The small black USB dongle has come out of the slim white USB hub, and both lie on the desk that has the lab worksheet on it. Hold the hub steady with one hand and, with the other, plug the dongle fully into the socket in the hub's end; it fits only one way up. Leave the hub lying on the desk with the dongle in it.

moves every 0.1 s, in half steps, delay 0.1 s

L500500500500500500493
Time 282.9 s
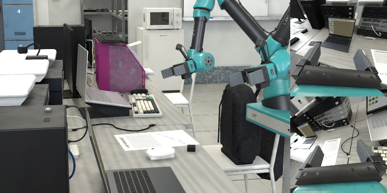C513 R526588779417519447452525584094 L576570636414518452455521587094

R493508485499494496500 L490508503498504494500
R482522461500486490500 L475520507499510486491
R473536437500478484500 L463530512497514477500
R468544421501474479500 L456534515494518474492
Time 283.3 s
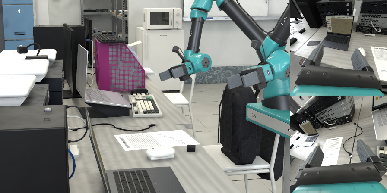C513 R524591773422522441447528580094 L573573637413524456461524589080

R464550413504474476500 L452536520495522471500
R463552412507474477500 L455536521495524471493
R463552412511476478500 L458536524495524471500
R464550411514480479500 L459534522494526474493
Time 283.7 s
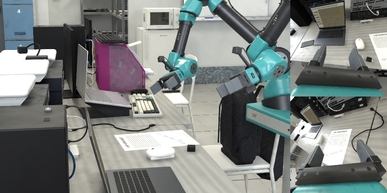C513 R515602755441536428437535569094 L563581642414540468482535592065

R464548411518484481500 L463530524496528475500
R462546410520488484500 L466530525496528475500
R461542413521492488500 L469528525494528477500
R457540411522496490500 L470528527494530477500
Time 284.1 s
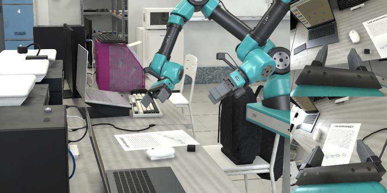C513 R508612738454551427434536566094 L556587646417553481505540592058

R456534410522500493500 L473524527495530478500
R454528411523502497500 L476522527497530480500
R453524409524506501500 L477522529498532481500
R450518409522510505500 L478522527498532481500
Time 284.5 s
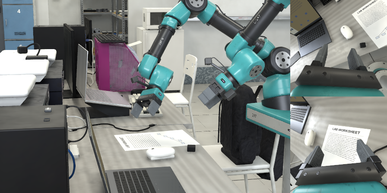C513 R497621716459566437435527571094 L549593653426567498535541585058

R456512423517512505500 L483518524498528484500
R465504446511510504500 L490510516498520491500
R470498460508510507500 L493506513499516493500
R474498462506510508500 L493508511499514493500
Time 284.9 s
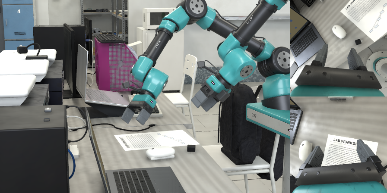C513 R488623701452572449440516578094 L546596658434574510554538575058

R475500459505510509500 L492508512499514493500
R463496445507516515500 L491512517500520490500
R450492425509522518500 L489516524500528487500
R447488417506526521500 L489516524500534487500
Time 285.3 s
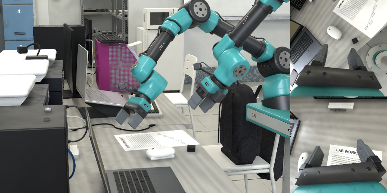C513 R481623690442570458447507584094 L544599661441579518566534567058

R445490428503530523500 L490516526502536486500
R447492440500530526500 L492516525503536488500
R446498458496530524500 L493518523503534488500
R442508485495532522500 L495518522504534489500
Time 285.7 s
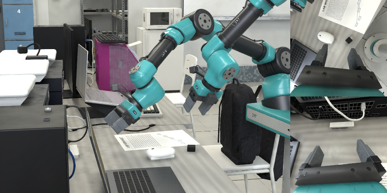C513 R469622676424560474466498594094 L542603667456583533584526547058

R435524506495534522500 L497520522506536488500
R436532523493532521500 L499524521506534488500
R440534530495530519500 L499528518507534487500
R451530532495526517500 L499538518510534487500
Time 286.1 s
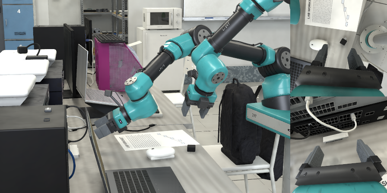C513 R456627678412547491489498599094 L542607672474585545596517524058

R466524525496520514500 L501546514510532487500
R481512515496512508500 L503554513512530486500
L506558511512530486500
L507550509511526488500
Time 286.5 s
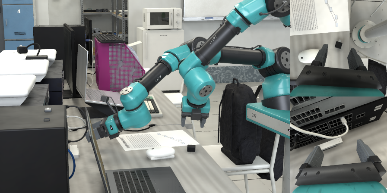C513 R449631682408539502502500600094 L543618675495583556600505500058

L506538508508520491500
L504522505505512493500
hold
hold
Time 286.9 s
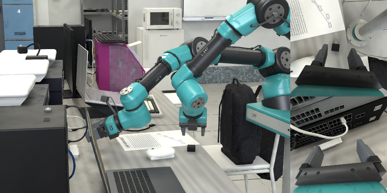C513 R449631682408539502502500600094 L544625676508580560599500488058

L500500500
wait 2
R488510502501502502500 L498512504
R477520503 L496526511500498500500
R467528503501502502500 L494536515
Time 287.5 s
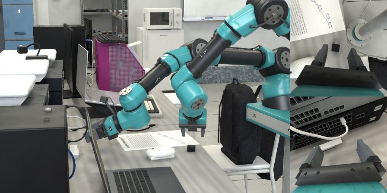C513 R448632682408539503503500600094 L543627677507580560599500488058

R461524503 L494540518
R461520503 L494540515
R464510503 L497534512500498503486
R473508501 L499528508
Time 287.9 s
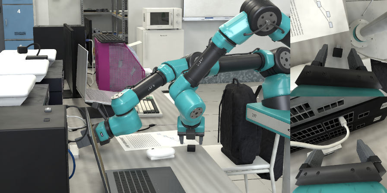C513 R439637683408538503503499600094 L542635681507580560599500489058

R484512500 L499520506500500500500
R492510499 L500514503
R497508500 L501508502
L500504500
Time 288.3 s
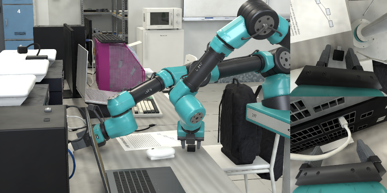C513 R436639683408538503503500600094 L542639682506580560599500489044

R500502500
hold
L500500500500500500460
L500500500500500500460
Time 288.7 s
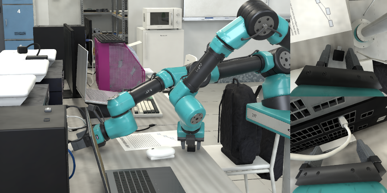C513 R436639683408538503503500600094 L542640682506580560599500489044

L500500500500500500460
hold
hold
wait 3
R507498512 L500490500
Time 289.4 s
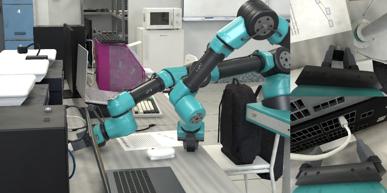C513 R436639683408538503503500600094 L542640682506580560599500489029

R513496526 L500480500
R508492539498494501500 L500470500
R500494551498490501500 L502466499
R492494560500486500500 L501462492500496500500
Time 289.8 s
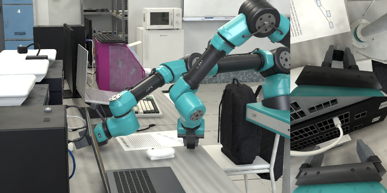C513 R438639688407538501501500600094 L542636681506580560599500489029

R487496557501484502500 L502464480500492500500
R484496557501484502500 L503472472500490500500
R480496555500484500500 L504478466500488500500
R468496546498486501500 L504484466502488499500
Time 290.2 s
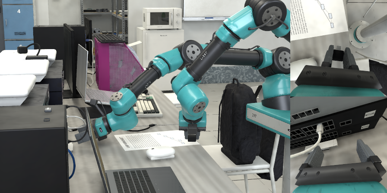C513 R436638700408537491490500599094 L543628678503580560600501494029

R458498534500490500500 L503486469500490500500
R453500515500494500500 L503490475500492500500
R458500498 L503492482500494500500
R473508491 L503494485500494500500
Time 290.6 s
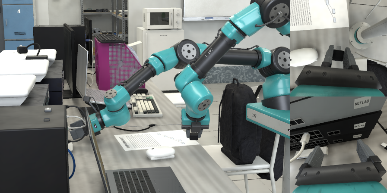C513 R429637708409537484482500598094 L543625672499580560600500502029

R483510495 L503496490
R493512495 L501498494500498500500
R499510496 L499498496500498500500
hold
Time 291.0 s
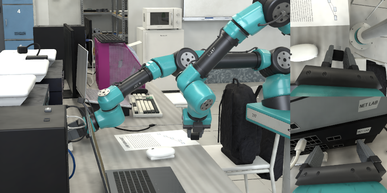C513 R423638707408536483482501598094 L544624669497580560600500505029

R502510499
R503510500
hold
hold
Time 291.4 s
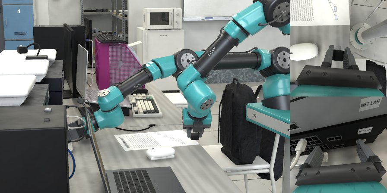C513 R423638706408536482482502598094 L544624668496580560600500506029

R511510501
R521510504
R535510505506496498500
R549510507505490496500
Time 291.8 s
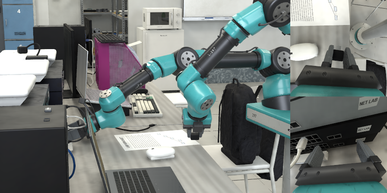C513 R425638707408536482482502598094 L544624668496580560600500506029

R556510506505484493500
R558508505505480491500
R555498502505478491500
R557500501505478491500
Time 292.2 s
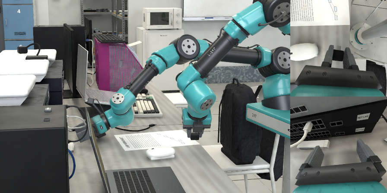C513 R436640708412540474471501596094 L544624668496580560600500506029

R556500499504478492500
R549500497504480492500
R536502497503484495500
R526500497502490496500
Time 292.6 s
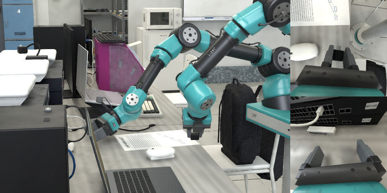C513 R448639708420547461457500590094 L544624668496580560600500506029

R514494499
R507486497500504500500
R509480493500512500500
R514472486500520497500
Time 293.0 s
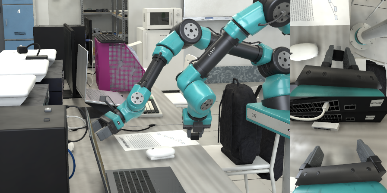C513 R452638707422548459454500589094 L544624668496580560600500506029

R521476475501526494500
R527484466501530492472
R530492461500534490500
R532494459498536488500
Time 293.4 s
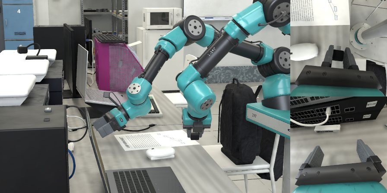C513 R456633702418551474471501596092 L544624668496580560600500506029

R532498459498534488500
R532498459500534490500
R533498458500534490500
R532498459500534490500
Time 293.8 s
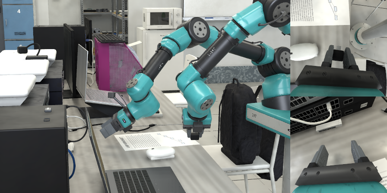C513 R462632694418556493493503600066 L544624668496580560600500506029

R532498459500536490500
R533500458500534490500
R533498458500534490500
R533498458500534490500
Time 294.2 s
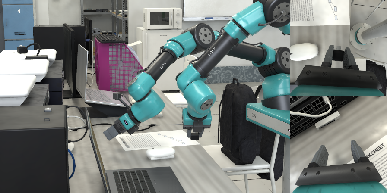C513 R469631684424562517523502597066 L544624668496580560600500506029

R528498465499528493500
R523500474499520496500
R513500487500510497500
hold
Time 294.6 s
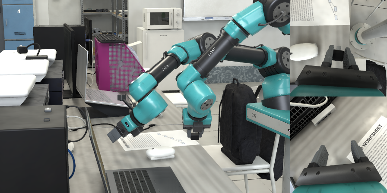C513 R475631677432566531542501591066 L544624668496580560600500506029

hold
hold
hold
R491516505500494500500
R482532509500486503500
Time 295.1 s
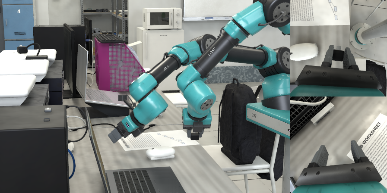C513 R476631676433567533544500590066 L544624668496580560600500506029

R472530520501476504500
R467514526502468506500
R464506532501464504500
R464504532501464504500
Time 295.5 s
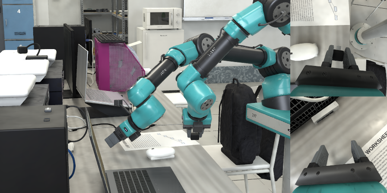C513 R470636680427565522529500596066 L544624668496580560600500506029

R464500532501464504500
R465500530500464503500
R467498529500464503500
R466498527501464504500
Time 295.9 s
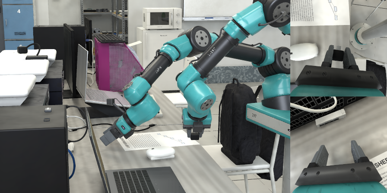C513 R464637686422563503505500600066 L544624668496580560600500506029

R465498523501464504500
R463498522499464506500
R464500519498464507500
R464500513498462507500
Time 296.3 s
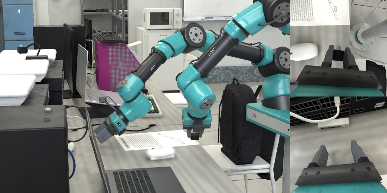C513 R456636691422561482478500597066 L544624668496580560600500506029

R463498509498464507500
R461496506497464505500
R460500504495464507500
R454498503493464508500
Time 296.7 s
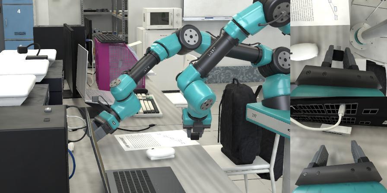C513 R448636694429556457449500586066 L544624668496580560600500506029

R453500499495464507500
R453502502497466505500
R463512504498472504500
R469518509497482502500
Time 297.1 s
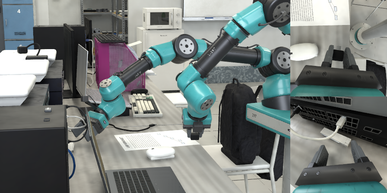C513 R439637694439552439430501571066 L544624668496580560600500506029

R483514504498490501500
hold
hold
hold
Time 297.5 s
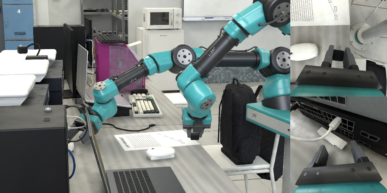C513 R434639696447550432421500562066 L544624668496580560600500506029

hold
R495504491500498500500
R491506482500496500500
R491508476
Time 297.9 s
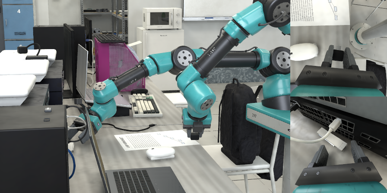C513 R433640694447550431421500561066 L544624668496580560600500506029

R489504480
R492504483
R496502488
R501500492
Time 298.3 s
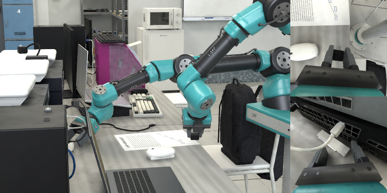C513 R431641691448550431420500560066 L544624668496580560600500506029

R505500493
R513500497
R521500501
R530500502
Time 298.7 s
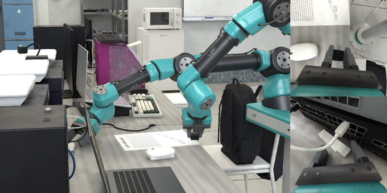C513 R433641689448550431420500561066 L544624668496580560600500506029

R538502500
R543500499
R543500496
R542502492
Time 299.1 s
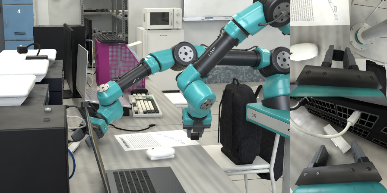C513 R441641689447550431421500561066 L544624668496580560600500506029

R537502491502500499500
R522502495
hold
R500500500
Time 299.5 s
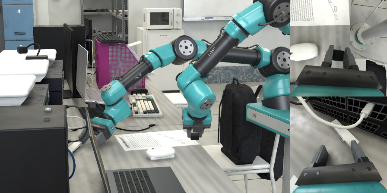C513 R448641688447550432421500561066 L544624668496580560600500506029

hold
hold
hold
R495498509500500500503
R487494518502498499500
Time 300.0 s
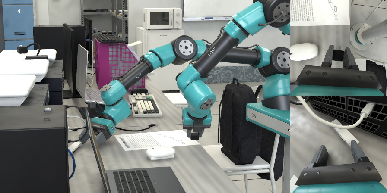C513 R448641688447550431421500561066 L544624668496580560600500506029

R472494522503498498500
R463498517505496496500
R462502497505498496500
R464502475
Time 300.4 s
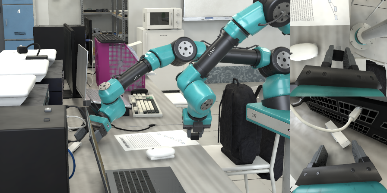C513 R443640692450553431419500559069 L544624668496580560600500506029

R473502466
R480502472
R487500480
R494502487500500500485
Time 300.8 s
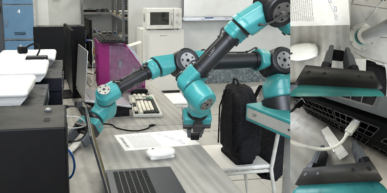C513 R436641687450554432419500559069 L544624668496580560600500506029

R508500491
R521500491500500500479
R527500492
R530502489500500500487
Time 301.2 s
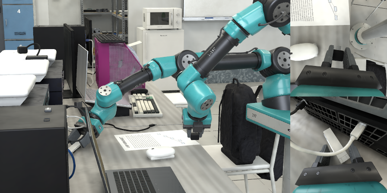C513 R438641684450554432419500559047 L544624668496580560600500506029

R528500488
R526500487
R517500492
hold
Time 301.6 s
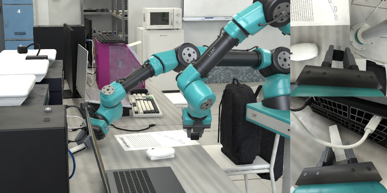C513 R443641682450554432420500559034 L544624668496580560600500506029

hold
R500500500500500500466
hold
hold
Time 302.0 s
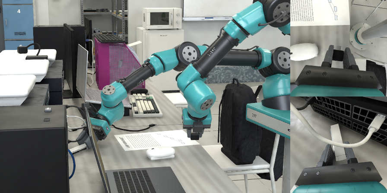C513 R444641681450554432420500559032 L544624668496580560600500506029

hold
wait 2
R501498502
R504494505502500499500
R512490511503502498500
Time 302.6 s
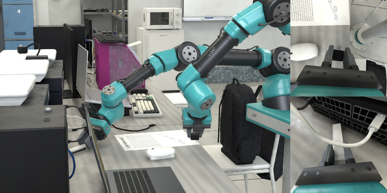C513 R444641681450554432420500559027 L544624668496580560600500506029

R522488518503506498500
R536488525505514496500
R545488531505524496500
R544492526503530498500
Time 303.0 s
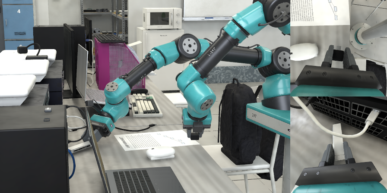C513 R449639685448557436423500564027 L544624668496580560600500506029

R537498521502534496500
R534498517502536496500
R532498515502536499500
R531502513500536497500
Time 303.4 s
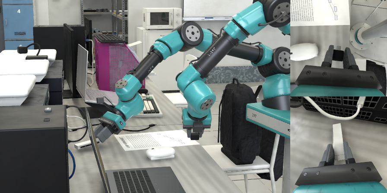C513 R457637689437559450438500579027 L544624668496580560600500506029

R527500509500538497500
R526500510500538500500
R526502510500536500500
R525500508500536500500
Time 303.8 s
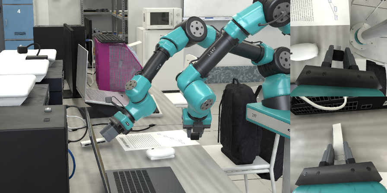C513 R464637692425560472465500594027 L544624668496580560600500506029

R525500508500536500500
R525500508500536500500
R523500510500536500500
R525500508498536501500
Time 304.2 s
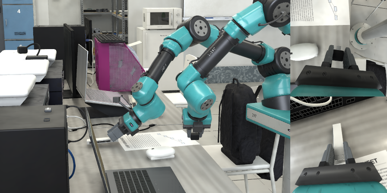C513 R469637694421560490488500599027 L544624668496580560600500506029

R525500508500538503500
R525500508500538503500
R525500508500536503500
R525500508500536503500
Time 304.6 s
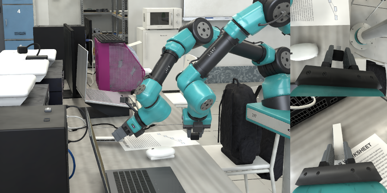C513 R474637696421559515520500598027 L544624668496580560600500506029

R525502508501536502500
R525500508502536503500
R525500508502536503500
R526500507502536503500
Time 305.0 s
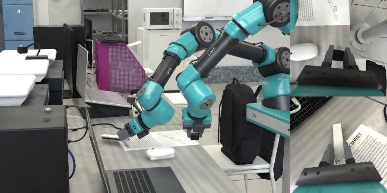C513 R480637698427557537545500589027 L544624668496580560600500506029

R525500508502536503500
R525502508501536502500
R525506508501534502500
R521506507501528502500
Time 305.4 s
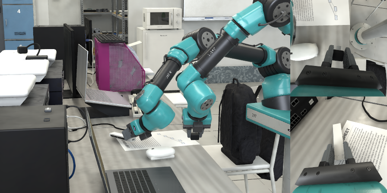C513 R485637700437556554565500576027 L544624668496580560600500506029

R517508505501522502500
hold
R503502500
R500500500500500500500
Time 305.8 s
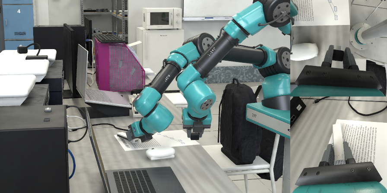C513 R489638701448554566579500562027 L544624668496580560600500506029

hold
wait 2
R500504500
R500508500500500500523
hold
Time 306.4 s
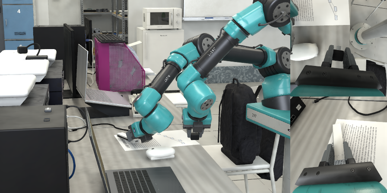C513 R489639701448554566579500562027 L544624668496580560600500506029

R498502501
hold
hold
hold
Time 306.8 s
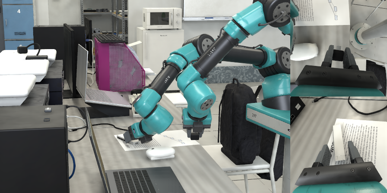C513 R488639701448554566579500562050 L544624668496580560600500506029

R500498500500500500507
R500492500
R500482500500498500500
R497466500499484498500
R493454501498466497500
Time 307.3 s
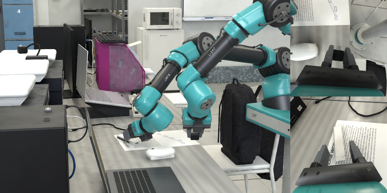C513 R488637701448554566578500562057 L544624668496580560600500506029

R488456502494448492500
R484468500493434488500
R483480501494428487500
R483488504494426487500
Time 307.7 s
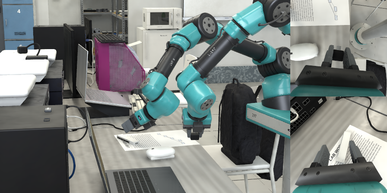C513 R486628701429561536545500589057 L544624668496580560600500506029

R483492504497426487500
R484494505500426487500
R484496505501426489500
R485496507502424493500
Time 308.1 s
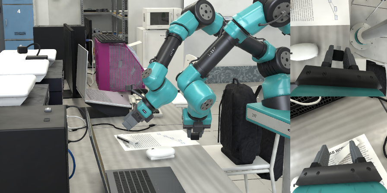C513 R483627702428569493490500600057 L544624668496580560600500506029

R487498506500424497500
R486498508500426500500
R487498510500426503500
R487496510498424504500
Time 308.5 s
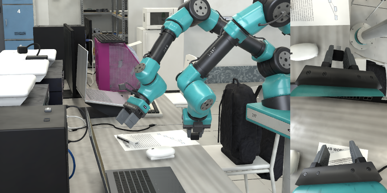C513 R481626703444570456438500578057 L544624668496580560600500506029

R489498512495424504500
R488498514493426503500
R490500516493424503500
R491502520494424502500
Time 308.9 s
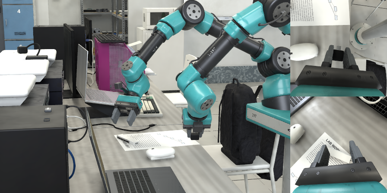C513 R479625706471567432408500539057 L544624668496580560600500506029

R493504523496424501500
R494504525500424500500
R496504524504426499500
R496504527507428502500
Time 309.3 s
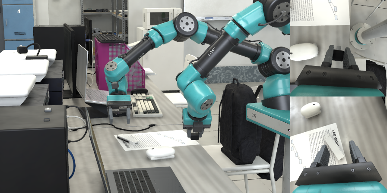C513 R478626711513564424401499483057 L544624668496580560600500506029

R496504524507440502500
R498504517507456502500
R499504506504476502500
R500502500
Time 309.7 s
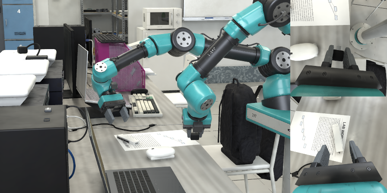C513 R477626717544568441420500440057 L544624668496580560600500506029

hold
R500500500500500500500
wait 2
R505514493
R511532488
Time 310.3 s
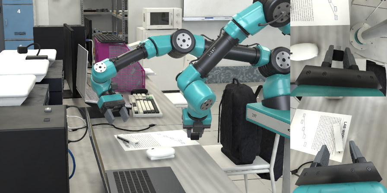C513 R477627716545568442421500439057 L544624668496580560600500506029

R517544486
R517544489500498500486
R513540490
R508532491
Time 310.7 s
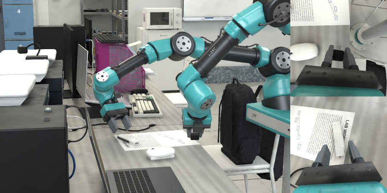C513 R480635714545568442421500438052 L544624668496580560600500506029

R505522493
R503514498
hold
hold
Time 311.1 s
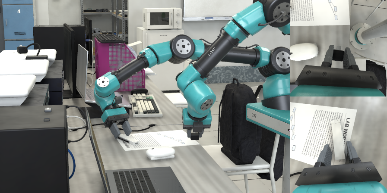C513 R481640713545568443421500438043 L544624668496580560600500506029

R499500498500500500460
R499500498500500500460
R500500500500500500460
R501500502500500500467
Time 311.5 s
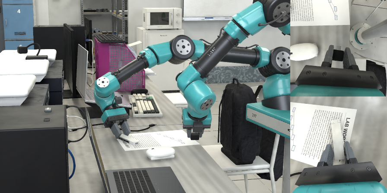C513 R481640712545568443421500438033 L544624668496580560600500506029

R500500500
hold
hold
hold
R498494494500502500500 L478500495500496500500
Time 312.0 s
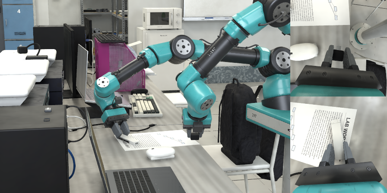C513 R481640713545568443421500438027 L544624668496580560600500506029

R496488485500506500500 L453500489500492500500
R493490475500508500500 L428500486500488500500
R488494466500510500500 L409500483500484500500
R485498458500512500500 L400500480500484500500
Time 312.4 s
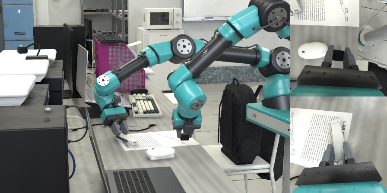C513 R480638710543568441419500441027 L534624667493580560599500511029

R485498456500514500500 L400500480498482501500
R485500458500514500500 L399502479498482501500
R487498462500512500500 L399502479500482503500
R490500465500512500500 L400506480501482502500
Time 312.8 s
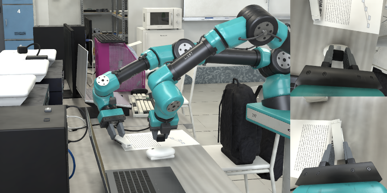C513 R476638700537569437413501450027 L510624662485580558597500525029

R489500468500510500500 L401508482500482500500
R489502473500510500500 L409518486498484501500
R492502473500508500500 L423526493500486503500
R493500478500506500500 L446538500
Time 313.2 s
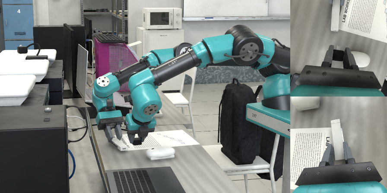C513 R474638693532569435410501457027 L490627660479580556593500536029

R495504481500506500500 L465546505500496500500
R496506488 L481544508500496500500
R498508494500502500500 L486536508
R499508498 L492526506
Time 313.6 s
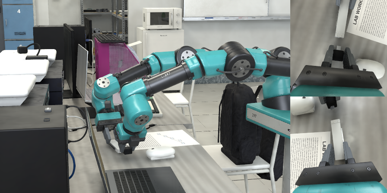C513 R473640689530569434408501460027 L483636661476580555592500539029

R499506498 L495516504
hold
L500502500
hold
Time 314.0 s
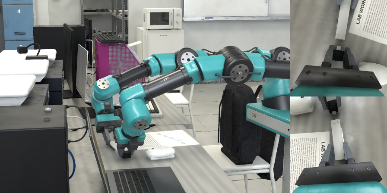C513 R472640689530569434408501460027 L482639662476580555592500540029

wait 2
L498500501
L497500505
L495500509
R500502500 L494500512
L494500512
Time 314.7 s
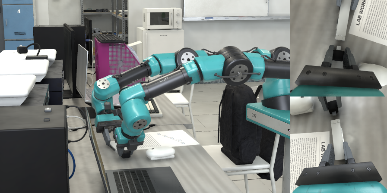C513 R472640689530569434408501460027 L482639662476580555592500540029

L495500509
L496500508
R500502500502500499500 L498502504
L498504501
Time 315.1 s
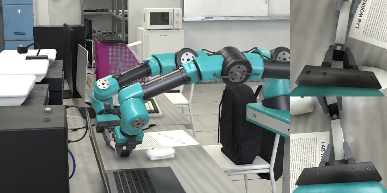C513 R472641689530569434408501460027 L480639665476580555592500539029

R500500500500500500500 L500500500
hold
hold
hold
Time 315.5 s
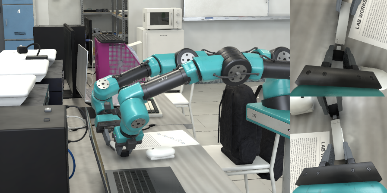C513 R472641689530569434408501460027 L480639665476580555592500540029

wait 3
L500502500
L500504500
hold
L500504500
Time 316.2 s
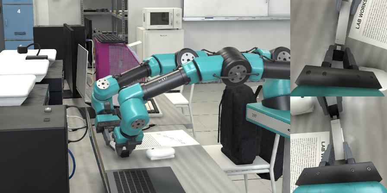C513 R472641689530569434408501460027 L480639665476580555592500540029

hold
L500504500
L500500500
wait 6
L500500503
L498500504
L498500507
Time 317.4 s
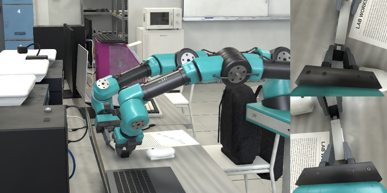C513 R472641689530569434408501460027 L480639665476580555592500540029

L498500507
L496500508
L495500507
L497500505
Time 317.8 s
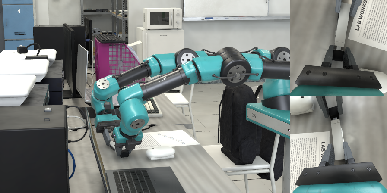C513 R472641689530569434408501460027 L480639667476580555592500540029

L498500507
L496500508
L496500508
L497500505
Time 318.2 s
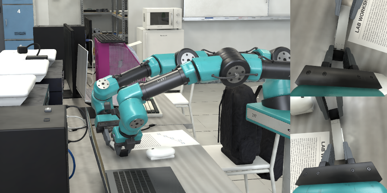C513 R472641689530569434408501460027 L479639668476580555592500540029

L497500505
L496500508
L496500508
L495500509
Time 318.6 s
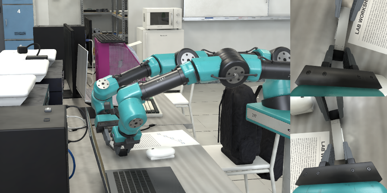C513 R472641689530569434408501460027 L479639669476580555592500539029

L496500511
R500500500500500500500 L500500500500500500500
hold
hold
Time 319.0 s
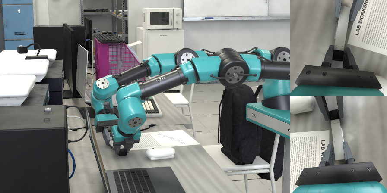C513 R472640690530569434408501460027 L478639670477580555592500539029

hold
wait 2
L501502502501500502500
L500504503
L498506504
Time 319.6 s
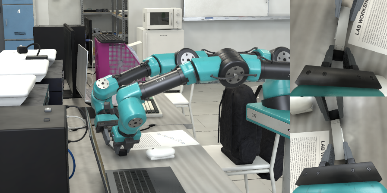C513 R472640690530569434408501460027 L478639670476580555592500539029

L498508504
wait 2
L500506500
L503504498
L503502495
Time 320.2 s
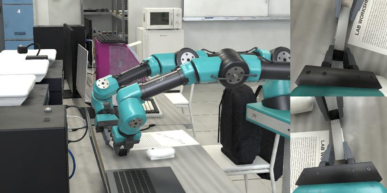C513 R472640690529569434408501460027 L478639670476579556592500539029

L504500492
hold
hold
hold
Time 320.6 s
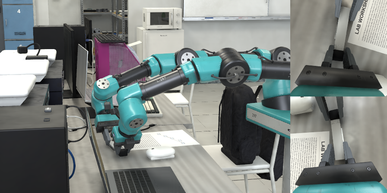C513 R472641689530569434408501460027 L479639669476580556592500540029

L500500500
R498500504500500500519 L498500501498500501517
hold
L500500500500500500500
hold
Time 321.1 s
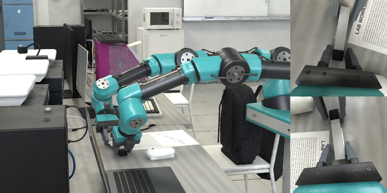C513 R472640690530569434408501460041 L479639669476580555592500540044

hold
hold
R500498500500500500510 L500498500500500500510
R498494501 L500494497
R498488504500500500520 L502488496500500500516
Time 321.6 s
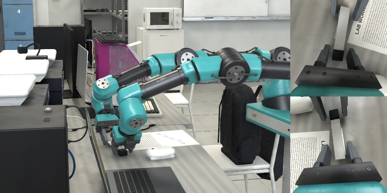C513 R472640690530569434408501460046 L479639669476580555592500540050

R497478510 L504478492
R497464515500500500512 L508464488500500500512
R500450526 L520452484
R505440535502500499511 L532440479500500500511
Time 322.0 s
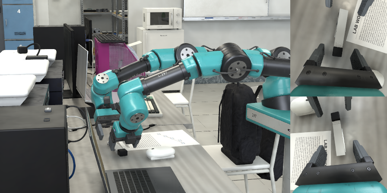C513 R472634692530569434408501460076 L480633667476580555592500540076

R509434544 L542434476
R515434547500500500509 L548434477500500500509
R512444541 L541446480
R509460531 L529462485
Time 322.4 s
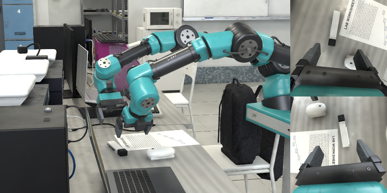C513 R474620702529569434408501460094 L489619662475580555592501540094

R504482515 L515482493
R501494504
L500502500
hold
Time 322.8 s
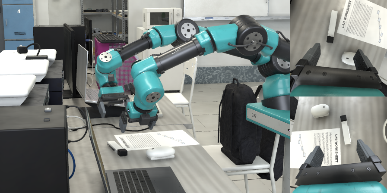C513 R475617704530569434408501460094 L492616661476580555592500540094

hold
hold
hold
hold
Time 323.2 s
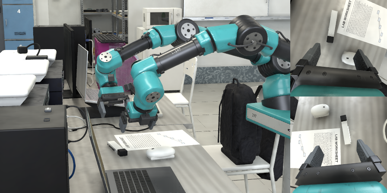C513 R475617704530569434408501460094 L492616661476580555592500540094

hold
hold
hold
hold
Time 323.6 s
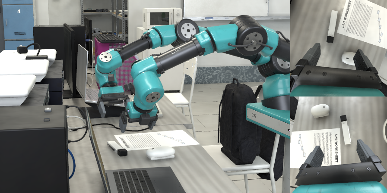C513 R475617704530569434408501460094 L492616661476580555592500540094

done
